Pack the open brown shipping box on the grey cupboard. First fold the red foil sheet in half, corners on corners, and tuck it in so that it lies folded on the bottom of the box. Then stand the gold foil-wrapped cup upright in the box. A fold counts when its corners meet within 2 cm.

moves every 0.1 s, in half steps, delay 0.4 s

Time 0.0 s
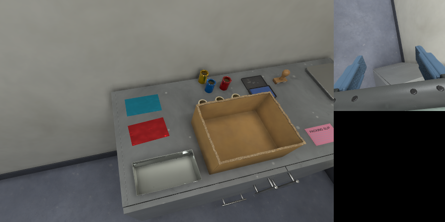C557 R433594232448581526480459589094e484556208

hold
R507506512
R518516531499500497500
R533528557502502494500
R542536575501502491500
R551542587501502491500
R552546590501502491500
R552546593501502491500
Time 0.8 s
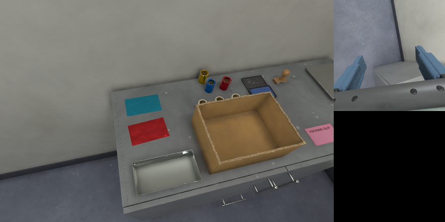C557 R435596236449582525480460589094e485557210

R552544593501502491500
R554546594501502491500
R553546591503502492500
R552544590504502490500
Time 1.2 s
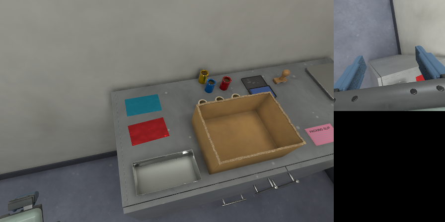C557 R446605254454585527479460589094e491563224

R554546594502502489500
R553544591501502491500
R554546594501504491500
R553546591501504491500
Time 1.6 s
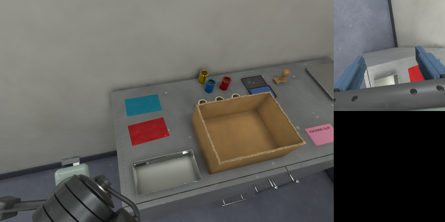C557 R456614273459587528477461589094e498570240

R554544594502502489500
R555544592502502489500
R552546593501502491500
R550542589501502491500
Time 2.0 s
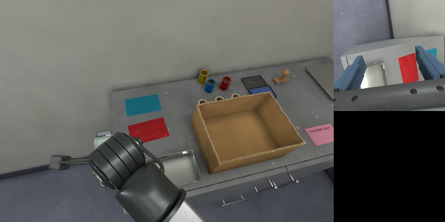C557 R467624292466589529476462589094e504577256

R549542586501502491500
R543534570503502492500
R534528555
R518516531502502497500
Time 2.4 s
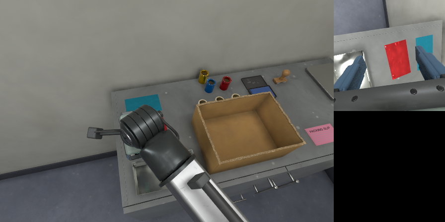C557 R478633311472591530475463589094e510584273

R507508514
R501500503
hold
hold
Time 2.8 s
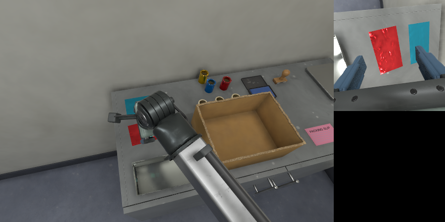C557 R486640324476592531474463589094e515590286

R502508504495500497500
R504520509490500494500
R506536516481500488500
R509548520476500482500
R509556527471498479500
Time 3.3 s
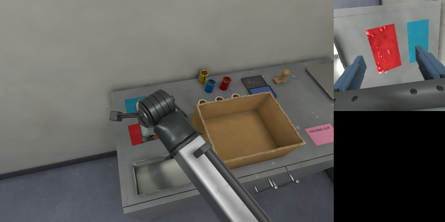C557 R487640325477592532474463589094e515591287

R509558527471498479500
R509562523472500480500
R506566516479500484500
R505564510488500490500
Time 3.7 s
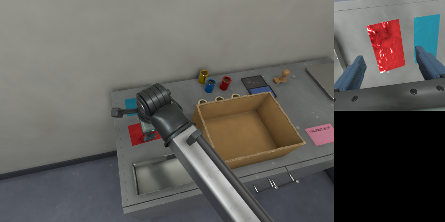C557 R488647328485597521472476593094e512594296

R503554507
R502544501498500499500
R500530500
R500520500
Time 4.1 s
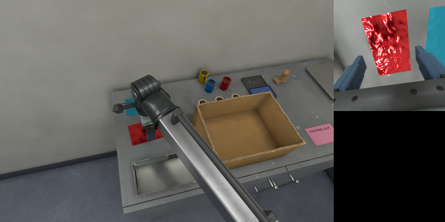C557 R490659333498600502469497595094e505604311

hold
hold
R500504500500500500497
hold
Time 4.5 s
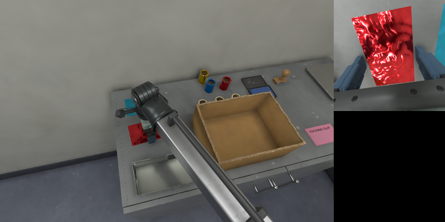C557 R490669333500600500469500595094e505613313

hold
hold
R500504500500500500497
hold
R500504500500500500497
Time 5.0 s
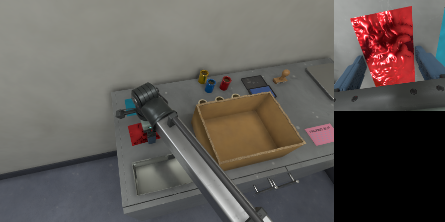C557 R490669333500600500469500595091e505613313

hold
R500504500500500500497
hold
R500504500500500500497
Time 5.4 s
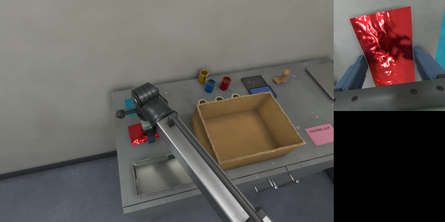C557 R490669333500600500469500595085e505613313

hold
R500504500500500500497
hold
R500504500500500500497
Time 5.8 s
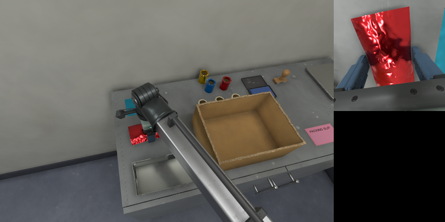C557 R490669333500600500469500595079e505613313

hold
R500504500500500500497
hold
R500504500500500500497
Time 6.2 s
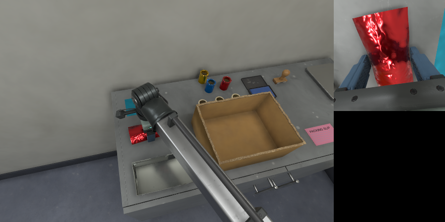C557 R490669333500600500469500595073e505613313

hold
R499504502500500500497
hold
R500504500500500500497
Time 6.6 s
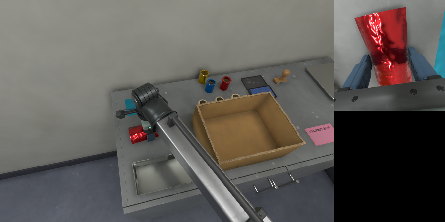C557 R490669333500600500469500595068e505613313

hold
R500504500500500500497
hold
R500504500500500500497
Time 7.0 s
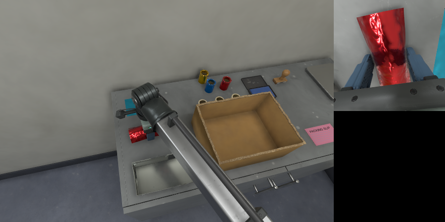C557 R490669333500600500469500595061e505613313

hold
R500504500500500500497
hold
R500504500500500500497
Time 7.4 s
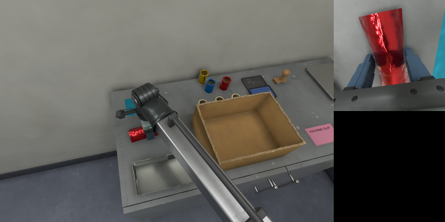C557 R490669333500600500469500595055e505613313

hold
R500504500500500500497
hold
R500504500500500500497
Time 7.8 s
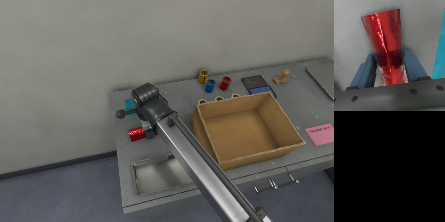C557 R490669333500600500469500595050e505613313

hold
R499504502500500500497
hold
R499504502500500500497
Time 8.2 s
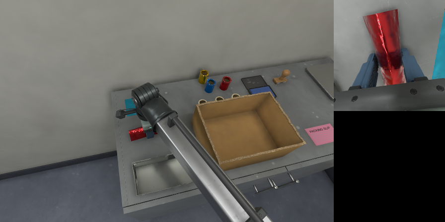C557 R490669333500600500469500595044e505613313

hold
R500504500500500500497
hold
R500504500500500500497
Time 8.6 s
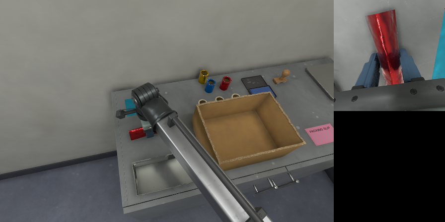C557 R490669333500600500469500595038e505613313

hold
R500504500500500500497
hold
R499504502500500500497
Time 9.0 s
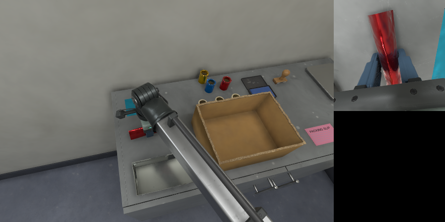C557 R490669333500600500469500595032e505613313

hold
R500504500500500500497
hold
R500504500500500500497
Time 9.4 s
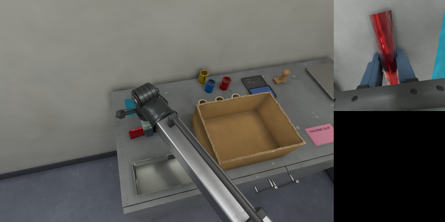C557 R490669333500600500469500595026e505613313

hold
R500504500500500500497
hold
R500504500500500500497
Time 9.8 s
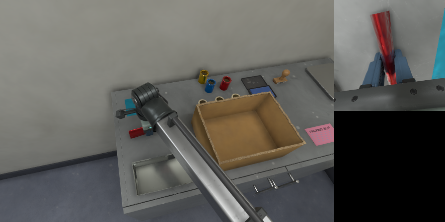C557 R490669333500600500469500595021e505613313

hold
R499504502500500500497
hold
R500504500500500500497
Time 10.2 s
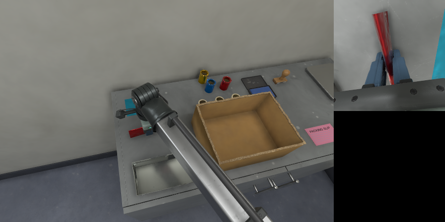C557 R490669333500600500469500595016e505613313

hold
R500504500500500500497
hold
hold
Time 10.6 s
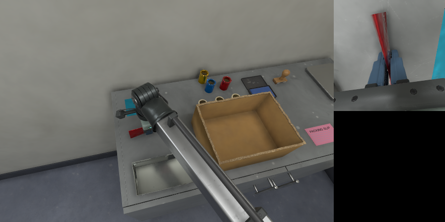C557 R490669333500600500469500595009e505613313

hold
hold
R500480500
R500452500
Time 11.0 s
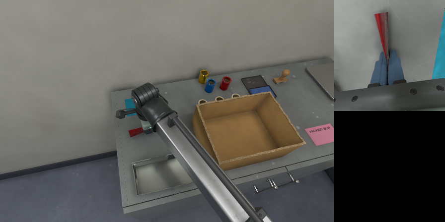C557 R490669333500600500469500595006e505613313

R504420500
R511404502502500501500
R524396503506502502500
R536398504508502503500
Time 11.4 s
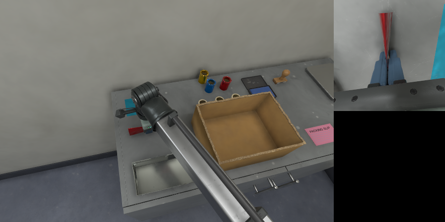C557 R490667333500600500469500595006e505612313

R552406507511502502500
R569416511514500504500
R584436513518502505500
R598448513520502506500
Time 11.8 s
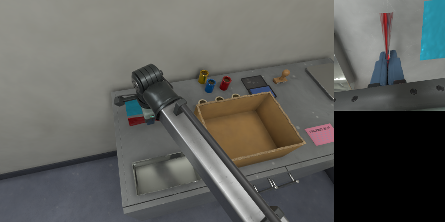C557 R493648334499600503470497595006e507595313

R603466514520502506500
R607480514523502505500
R606492516523502505500
R612498515523502505500
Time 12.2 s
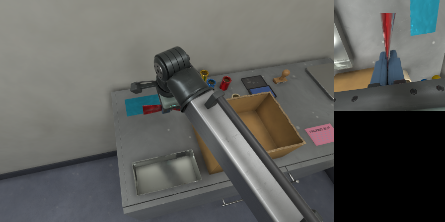C557 R511631336496599515472485595006e526579307

R608502517522502507500
R610502513525502506500
R607502514523502505500
R610502513523504505500
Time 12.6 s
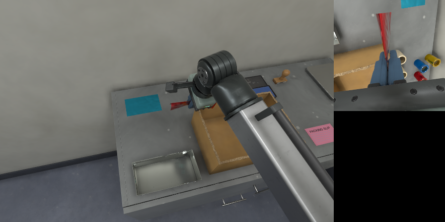C557 R533628339492595530474469591006e548579301

R609502515522504507500
R609500515522502507500
R605500515523502505500
R598500513521502504500
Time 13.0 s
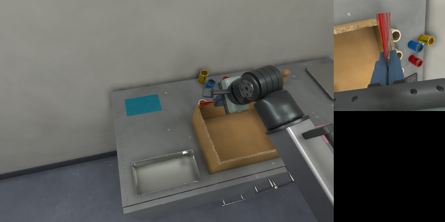C557 R552628342489590543476455586006e565582295

R579500510517502504500
R555500507512502503500
R528500504
R509500501
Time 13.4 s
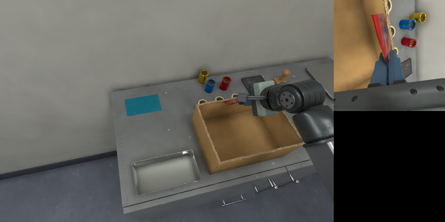C557 R574629345486581557480442579006e587586290

hold
hold
hold
R500500500
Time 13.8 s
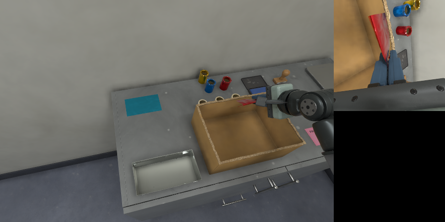C557 R584629346485577562482436574006e598589286

hold
hold
hold
hold
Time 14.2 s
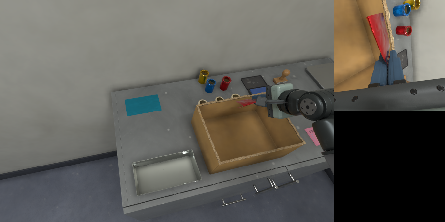C557 R584629346485577562482436575006e598589286

hold
hold
hold
hold
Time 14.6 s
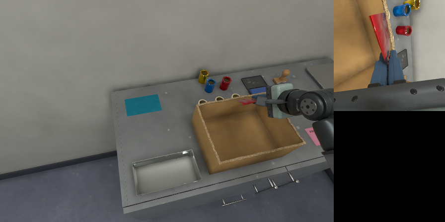C557 R584629346485577562482436575006e598589286

hold
hold
hold
hold
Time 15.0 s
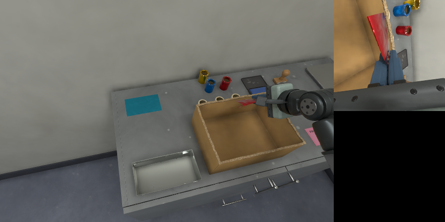C557 R584629346485577562482436575006e598589286

hold
hold
hold
hold
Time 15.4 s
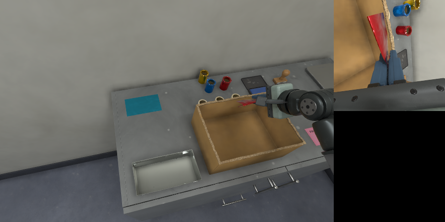C557 R584629346485577562482436575006e598589286

hold
hold
hold
hold
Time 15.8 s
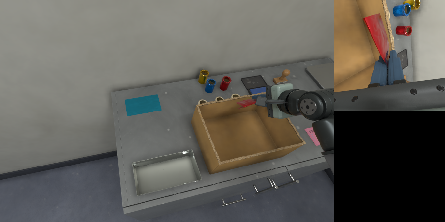C557 R584629346485577562482436575006e598589286

hold
hold
hold
hold
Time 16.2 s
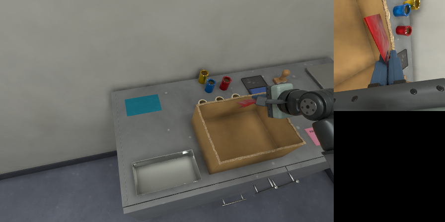C557 R584629346485577562482436575006e598589286

hold
hold
hold
hold
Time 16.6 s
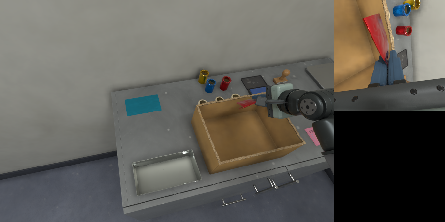C557 R584629346485577562482436575006e598589286

hold
hold
hold
hold
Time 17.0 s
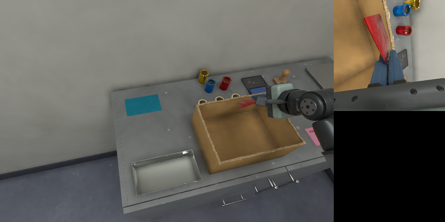C557 R584629346485577562482436575006e598589286

hold
hold
hold
hold
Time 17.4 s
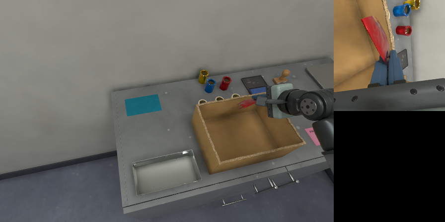C557 R584629346485577562482436575006e598589286

hold
hold
hold
hold
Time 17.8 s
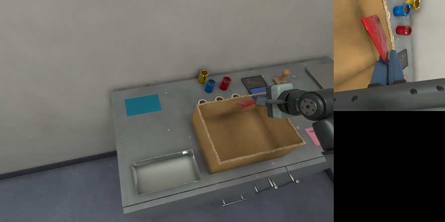C557 R584629346485577562482436575006e598589286

hold
hold
hold
hold
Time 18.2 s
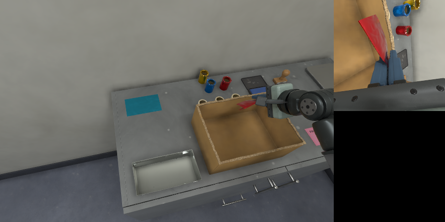C557 R584629346485577562482436575006e598589286

hold
hold
hold
hold
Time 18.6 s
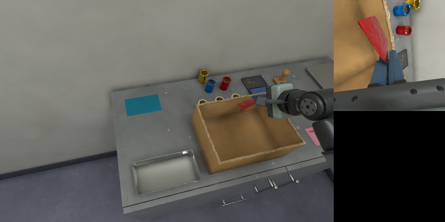C557 R584629346485577562482436575006e598589286

hold
hold
hold
hold
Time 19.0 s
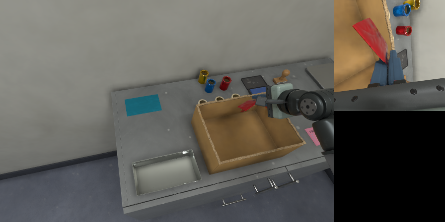C557 R584629346485577562482436575006e598589286

hold
hold
hold
hold
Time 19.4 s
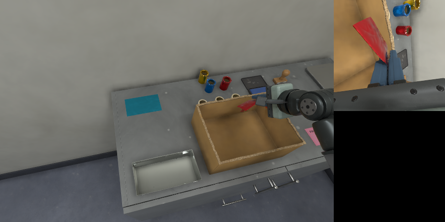C557 R584629346485577562482436575006e598589286

hold
hold
hold
hold
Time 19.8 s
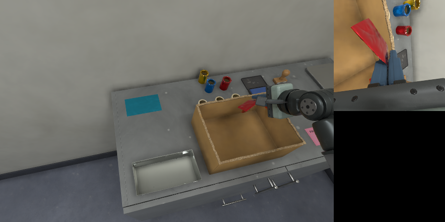C557 R584629346485577562482436575006e598589286

hold
hold
hold
hold
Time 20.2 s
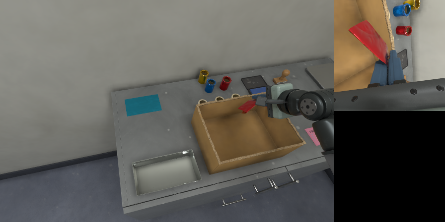C557 R584629346485577562482436575006e598589286

hold
hold
hold
hold
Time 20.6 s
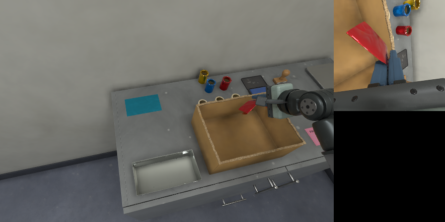C557 R584629346485577562482436575006e598589286

hold
hold
hold
hold
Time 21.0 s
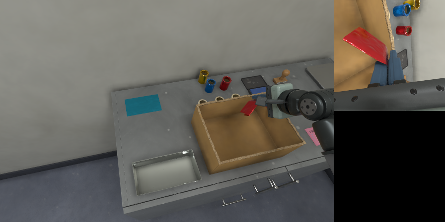C557 R584629346485577562482436575006e598589286

hold
hold
hold
hold
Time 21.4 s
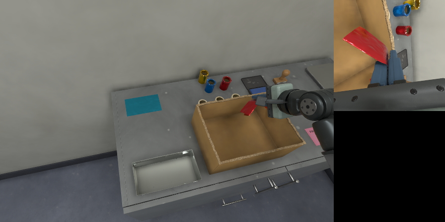C557 R584629346485577562482436575006e598589286

hold
hold
hold
hold
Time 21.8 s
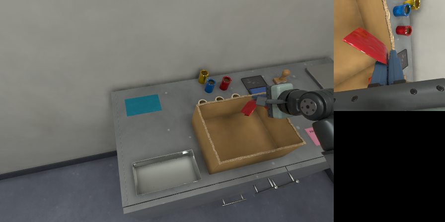C557 R584629346485577562482436575006e598589286

hold
hold
hold
hold
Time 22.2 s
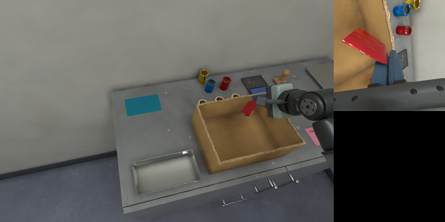C557 R584629346485577562482436575006e598589286

hold
hold
hold
hold
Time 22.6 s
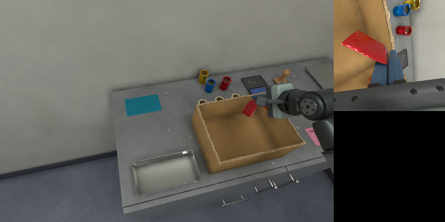C557 R584629346485577562482436575006e598589286

hold
hold
hold
R500522500
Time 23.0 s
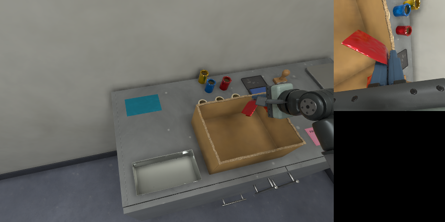C557 R584629346485577562482436575006e598589286

R500548500
R500576500
R500590500
R500602500
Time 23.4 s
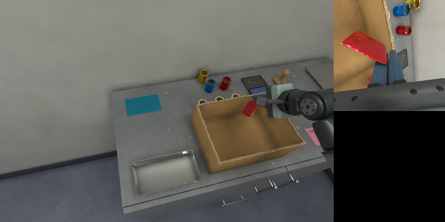C557 R584629346485577562482436575006e598589286

R500598500
R500582500
R501564498
R501548498
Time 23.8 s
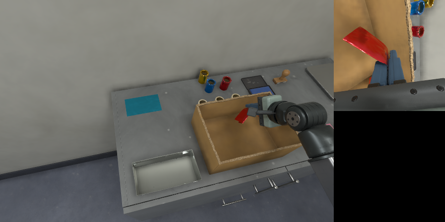C557 R584645346485577562482436575006e598601286

R500534500500500500514
R500518500
hold
hold
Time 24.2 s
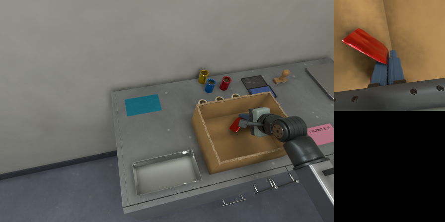C557 R584661346485577562482436575006e598616286

hold
hold
hold
hold
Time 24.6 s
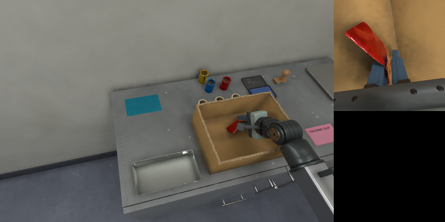C557 R584664346485577563482436574018e598620286

R504498483494500498500
R507496467485500498500
R510484454482500495500
R510472459480498494505
R505462474485488493500
R500464493489478491511
R499474502493470488500
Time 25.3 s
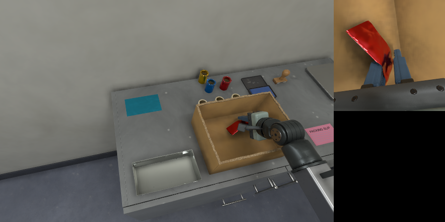C557 R585664343486580559481439577020e599618285

R498486503493466488506
R499494502493466488500
R497496501491464487506
R497496501491464487500
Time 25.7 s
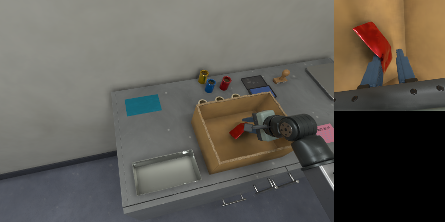C557 R586657337486586549473449581031e599609285

R498496503493464488506
R499498502493464488500
R499500502491464487506
R497500501491466487500
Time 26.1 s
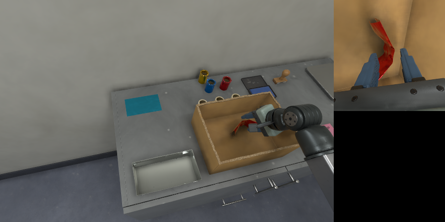C557 R586655338483590541449456574044e601606290

R499498502491466487506
R500498500493464488500
R501500503493464488506
R499500502491464487500
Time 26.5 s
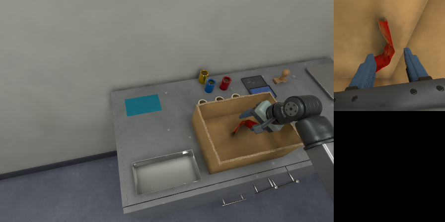C557 R585655338481593531428465561056e601603296

R499500502491466487506
R500498500493466488500
R502500501493466488506
R501500503491464487500
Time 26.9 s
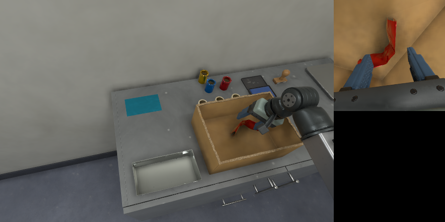C557 R585654338483596522413475542068e600602301

R501500503491464487514
R501498503493464488500
R503500502494466487500
R503500502493468488500
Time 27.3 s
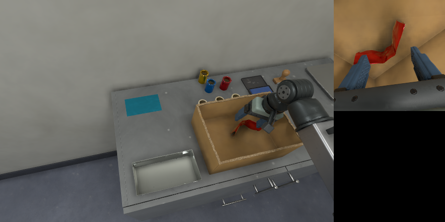C557 R585654338487598513403485520080e598600307

R501500503493470488500
R501500503494476491500
R499500502497482493500
R502500501498490496500
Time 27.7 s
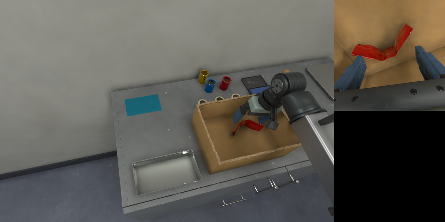C557 R585654339493600505400494495094e595599312

hold
hold
hold
R502500494508502503491
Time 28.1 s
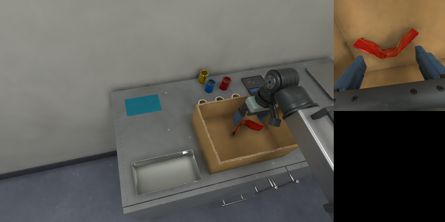C557 R586654339499600500403500478094e592599315

R506500487514502504475
R508500479521502504500
R508502479525502506468
R507502481523502505500
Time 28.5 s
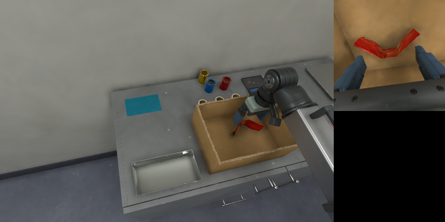C557 R586654339500600500403500476094e591599315

R506500487517502504500
hold
R501500498
hold
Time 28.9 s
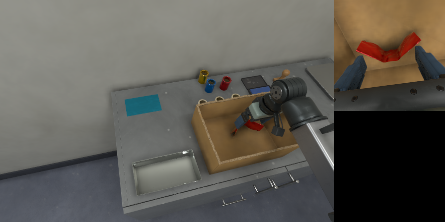C557 R587654336497599513403500478088e594600304

R500500500500500500460
R500500500500500500460
R500500500500500500460
hold
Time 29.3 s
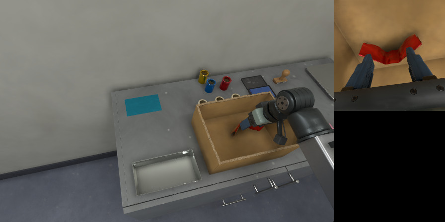C557 R588654334496598520402500478062e596601298

R500500500500500500460
R500500500500500500460
R500500500500500500466
hold
hold
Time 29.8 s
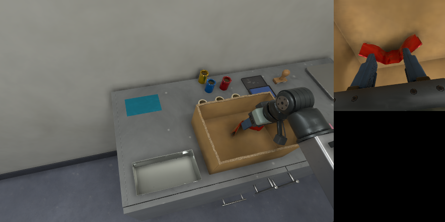C557 R588654334496598520402500478041e596601298

hold
hold
hold
R499508502
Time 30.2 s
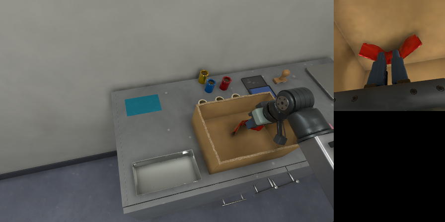C557 R588654334496598520402500478009e596601298

R498524506
R496532514
R496528521
R494522525
R494518525
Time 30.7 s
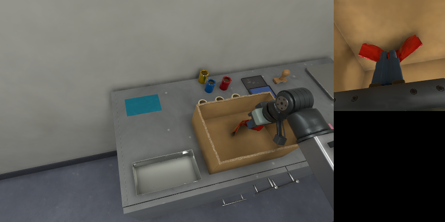C557 R588656335496598520402500478004e596601298

R494516525
R495516523
R495516523
R493516522
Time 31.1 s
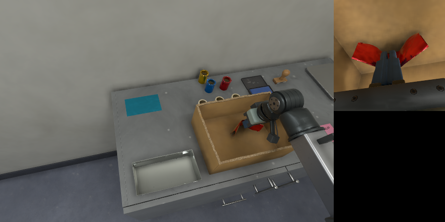C557 R587661339496598520402500478004e595607303

R495512518
hold
hold
hold
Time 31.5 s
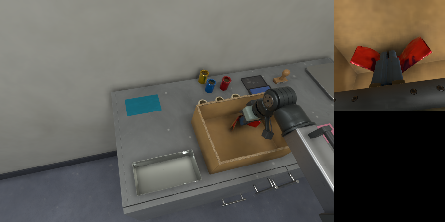C557 R586664344496598520402500478004e594609307

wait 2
R502492494503500502500
R503482488508498503500
R501470487512498503500
R500464493517500504500
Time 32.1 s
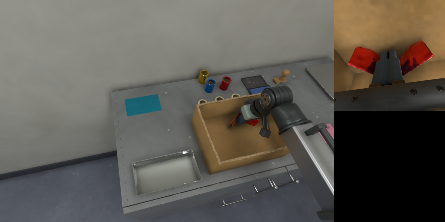C557 R585665345496598520402500478004e593610309

R500462500519502503500
R500466504519500503500
R497480512517500504500
R496494517512500503500
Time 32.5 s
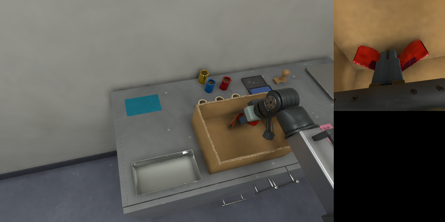C557 R585660343493596528402500478004e595607303

R496504517
R496508514
R498510511
R498510506
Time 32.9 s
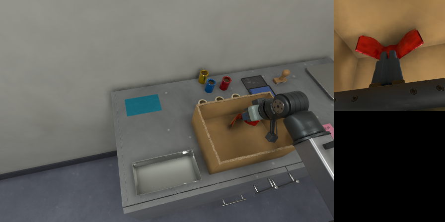C557 R585656345492592538402500478004e596605299

R500508504
R498506506
R497504508
R496504510
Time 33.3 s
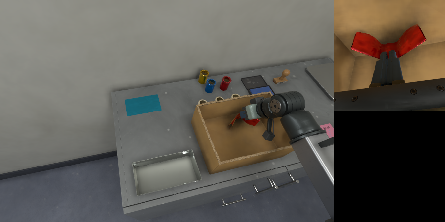C557 R585657347491591540402500478004e595607300

R496504510
R498504511
R498504511
R499504509
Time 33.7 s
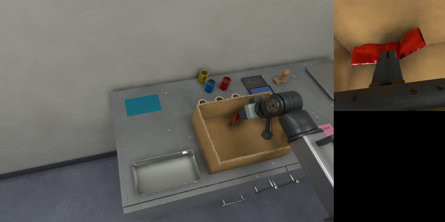C557 R584658349491591540402500478004e595607302

hold
hold
hold
hold
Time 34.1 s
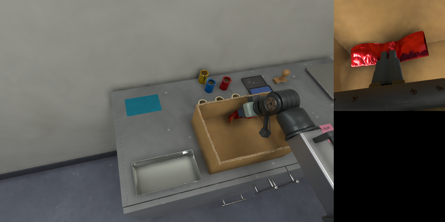C557 R584659351491591540402500478004e594608303

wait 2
R500504500
R499508502
R499512502
R500514500
R501514498497500501500
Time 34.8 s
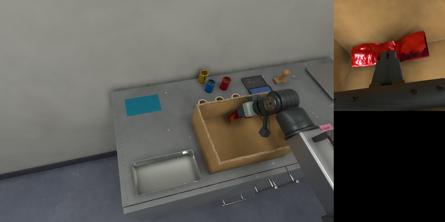C557 R584659351491591540402500478004e594608304

R501514498496500500500
R500514496494500498500
R500512493492500497500
R501508491489500498500
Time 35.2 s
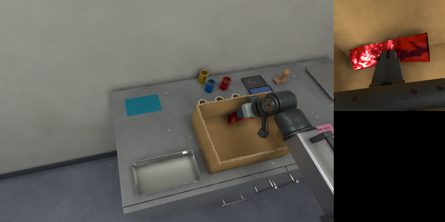C557 R584662351491592539402500478004e594611304

R503506492488500497500
hold
R501502498496500500500
hold
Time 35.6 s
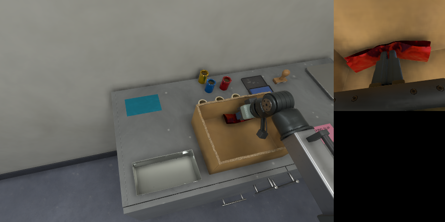C557 R584665350492593535402500478004e594612305

hold
R500488496496500500500
R502476494492500497517
R503472492488500497500
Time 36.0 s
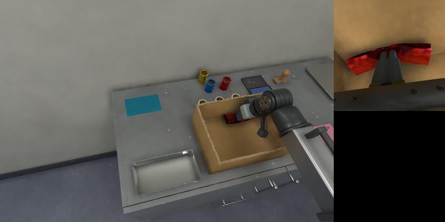C557 R584665349493595530402500478004e594611308

R504476490486500496540
R504480490488500497540
R504484490491500499540
R503492495496500500540
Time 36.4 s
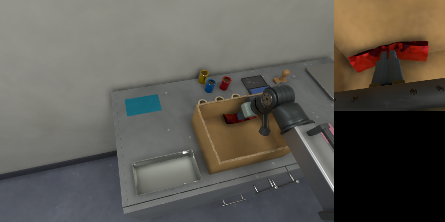C557 R584661348494597525402500478004e593607309

R501498498498500499540
R500500500498500499540
R500500500500500500540
R500500500500500500537
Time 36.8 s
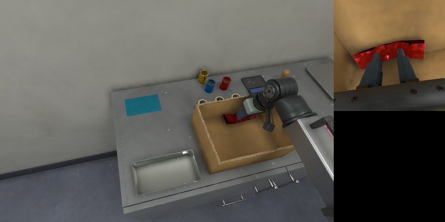C557 R585658346495598519402500478035e593604311

R500500500
hold
hold
hold
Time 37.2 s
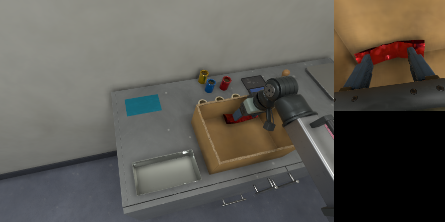C557 R585658346496598519402500478071e593604312

R500502500
R500516500
R500528500
R500534500
R500530500
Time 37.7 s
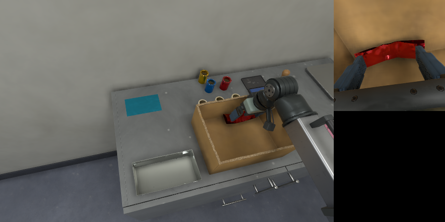C557 R585658347496598519402500478094e593604312

R500526500
R500522500
R500512500
hold
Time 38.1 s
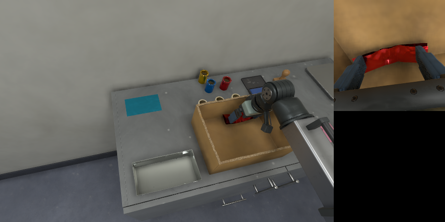C557 R585663347496598519402500478094e593609312

R500500500
hold
R500498500
R500478500
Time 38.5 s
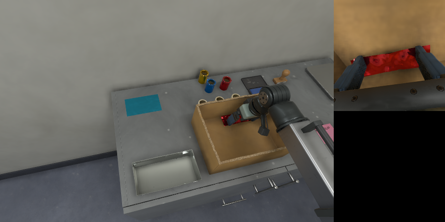C557 R585667347496598519402500478094e593612312

R499454497
R502426494
R503408492
R503396492
R499396497
R491402511502500501500
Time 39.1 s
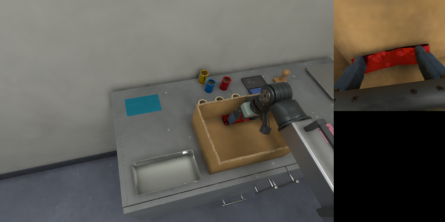C557 R585663346496598519402500478094e593608311

R479412529506500502493
R460450555511500502500
R449492576512500503489
R441524588512500503500
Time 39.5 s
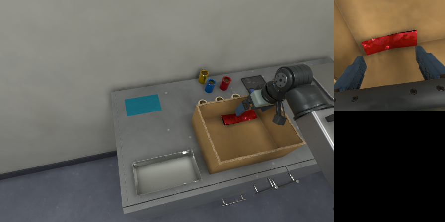C557 R585643345496598519402500478094e593590310

R444534588512500503490
R444538588514500504500
R445538586514500504496
R443538585515502502500
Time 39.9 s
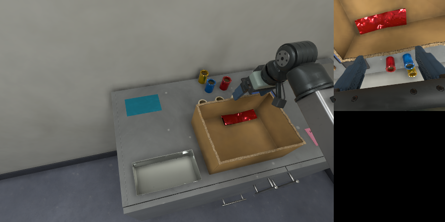C557 R578632355494597525402500478088e587581317

R443538585513502501496
R447536583512500503500
R452534576512500503500
R461526558511500502500
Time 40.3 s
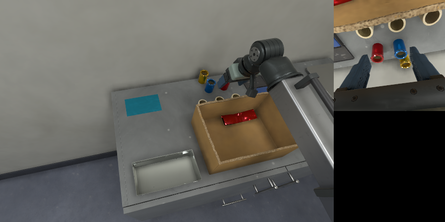C557 R567639373492594533402500478074e578589330

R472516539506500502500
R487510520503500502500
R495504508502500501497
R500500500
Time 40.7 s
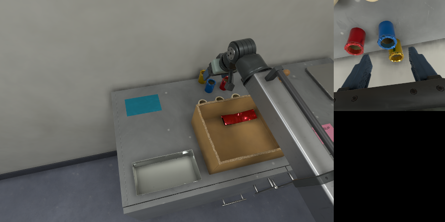C557 R556647390491591541402500479070e568597343

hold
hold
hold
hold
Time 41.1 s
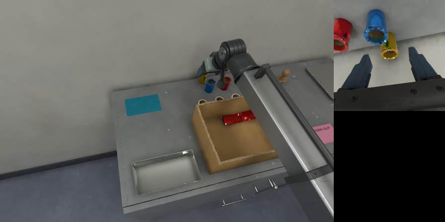C557 R552649396490589544402500479070e565600346

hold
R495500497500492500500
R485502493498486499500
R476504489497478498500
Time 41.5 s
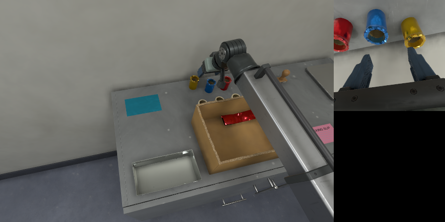C557 R552649395490589544402500479067e565600346

R468504487497470498500
R468504484496466500500
R465508485496466500500
R463524491497468498500
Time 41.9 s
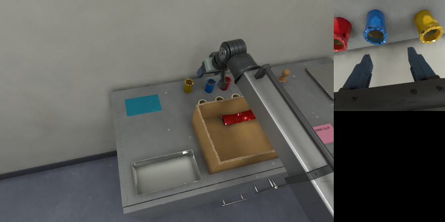C557 R551649395488589543403500474067e565600346

R462540500497472498500
R470552509
R479554518500494500500
R482570521
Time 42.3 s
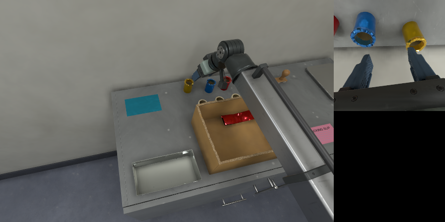C557 R544650392480591537411500454067e563600347

R498506503500500500500
R499506502501500498500
hold
hold
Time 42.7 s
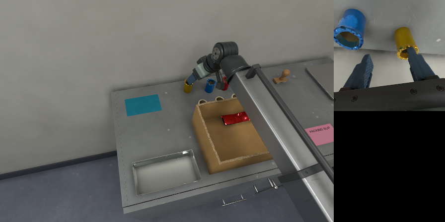C557 R539654392475591533419499442066e561604350

R501504503
hold
R501504503
R502502501
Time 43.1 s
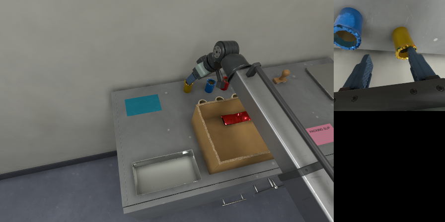C557 R539655392473591530420496441067e562604351

R502500501
R502498501
R503488499
R503474499501502498500
R496468488501506498500
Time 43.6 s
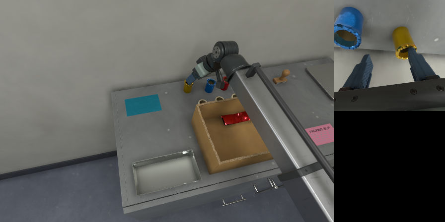C557 R539655392473591531420497441067e562604351

R483478470502510497500
R477492462503512495500
R478502467502510497500
R487502480501508498500
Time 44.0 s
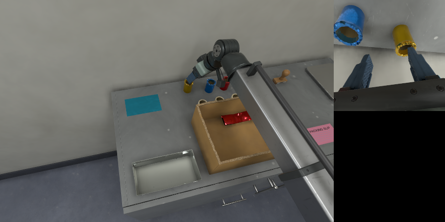C557 R539652392475591532419498441067e562602350

hold
hold
R500502500
hold
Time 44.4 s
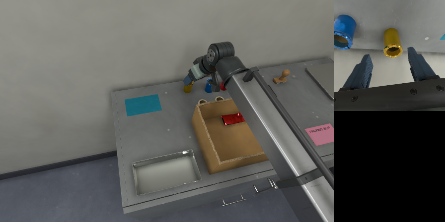C557 R535650386479591535415501448067e556600343

hold
R496518507
R490538515
R486554522500498500500
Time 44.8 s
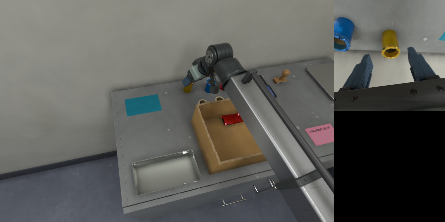C557 R535650385480591535414501449067e555600341

R487554520
R489550517
R491536513
R495520508
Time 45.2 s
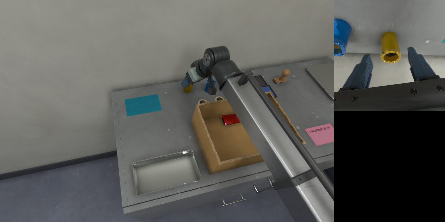C557 R533655387480591535414501449067e554603343

hold
R500502500
hold
R502500501500500500460
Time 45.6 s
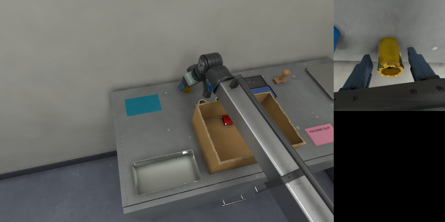C557 R531664390479591535415501448067e552612346

R500500500500500500460
R500500500500500500460
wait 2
R500500500500500500460
R500500500500500500460
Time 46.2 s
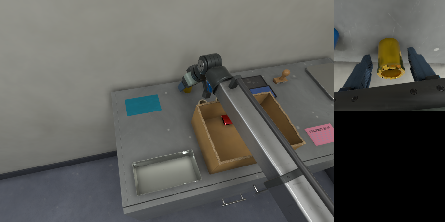C557 R531665390479591535415501448067e552613347

R500500500500500500460
R500500500500500500490
R500500500500500500490
R500496500500500500490
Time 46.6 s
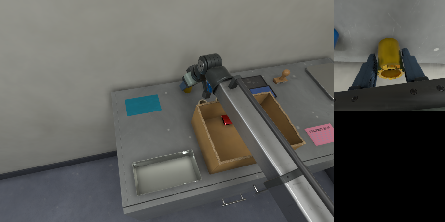C557 R531665390479591535415501448042e552613347

R501476498
R501452498
R503424492500498500500
R506406487
R512396474500494500500
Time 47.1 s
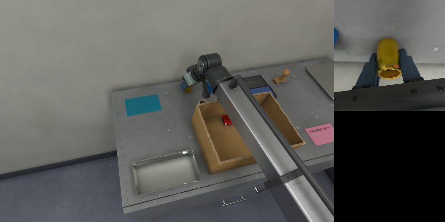C557 R531664390479591535415501448039e552613347

R518402461500492500500
R525412442500488500500
R529424428500486500500
R534442417500484500500
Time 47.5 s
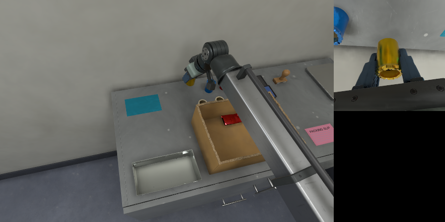C557 R532648388479591535415501447039e553600346

R540456407498482499500
R544470405498480499500
R544480402499480502500
R546486399499480502500
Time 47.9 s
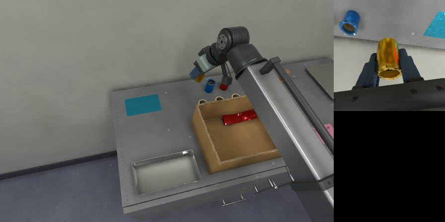C557 R538630374476591533421501438039e561581332

R544490402500480500500
R544496402498478499500
R538506410498478499500
R528518437500482500500
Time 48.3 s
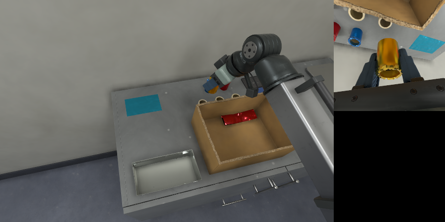C557 R547625354471591529430500428039e572577314

R516526463500486500500
R506520487
R502508497
hold
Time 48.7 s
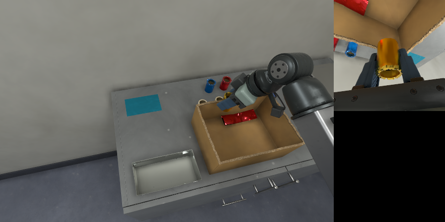C557 R554625337468591524441500419039e579578302

hold
R500524500
R500552500
R500582500
R500598500
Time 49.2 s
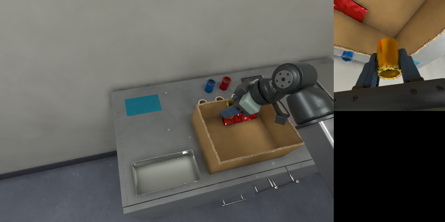C557 R556628334467591523444500417039e582581298

R500606500
R500602500
R500580500
R502556501
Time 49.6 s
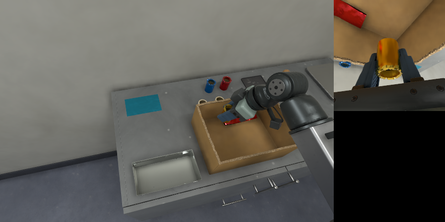C557 R556637334467592523444500417039e582589298

R502538501
R501530498
R501516498
R500504500
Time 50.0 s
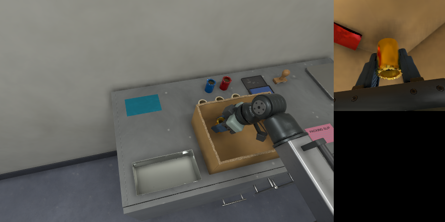C557 R556658334467591523444500417039e582607298

hold
hold
R500502500500500500523
hold
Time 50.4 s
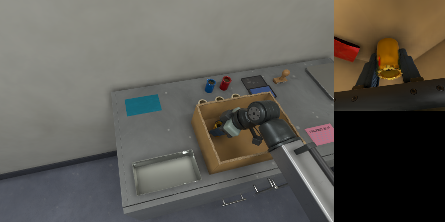C557 R556664334467591523444501417039e583612297

hold
hold
hold
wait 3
R504488498
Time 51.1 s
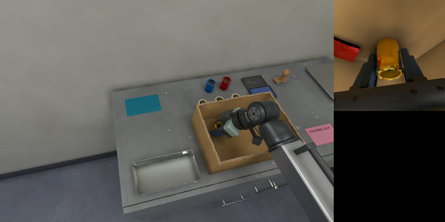C557 R556664334467591523444500417049e583612297

R512470493
R518448487
R521432485
R521418485
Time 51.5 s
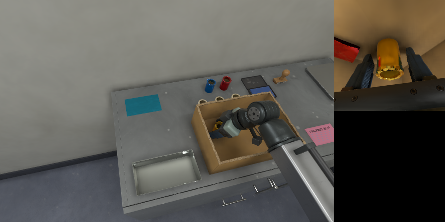C557 R556664334467591523444500417062e583612297

R521408485
R520402487500500500503
R520398487
R518400487500500500523
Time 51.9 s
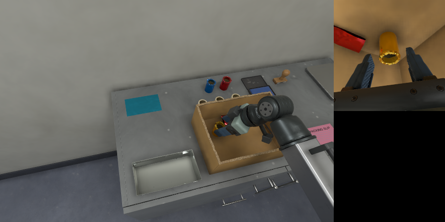C557 R560652332467591523444501417062e585604295

R515402488
R513420491500500500521
R509440494
R505464496
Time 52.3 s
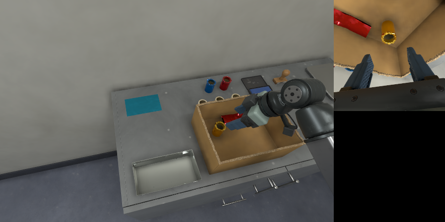C557 R564632329467592523444501417069e589587293

hold
hold
hold
R500500500
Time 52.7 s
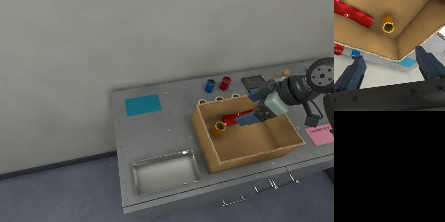C557 R566617327467591523444501417094e591572291

hold
hold
hold
hold
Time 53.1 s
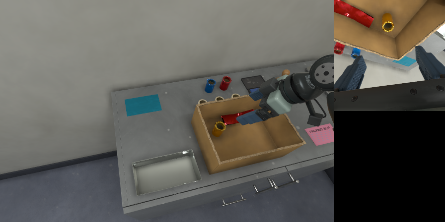C557 R566616327467591523444501417094e592570291

hold
hold
hold
hold
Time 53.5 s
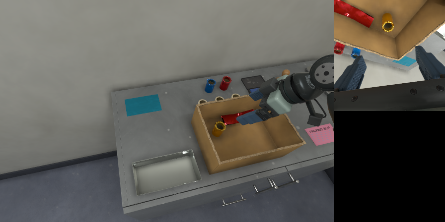C557 R566616327467591523444501417094e592570291

done
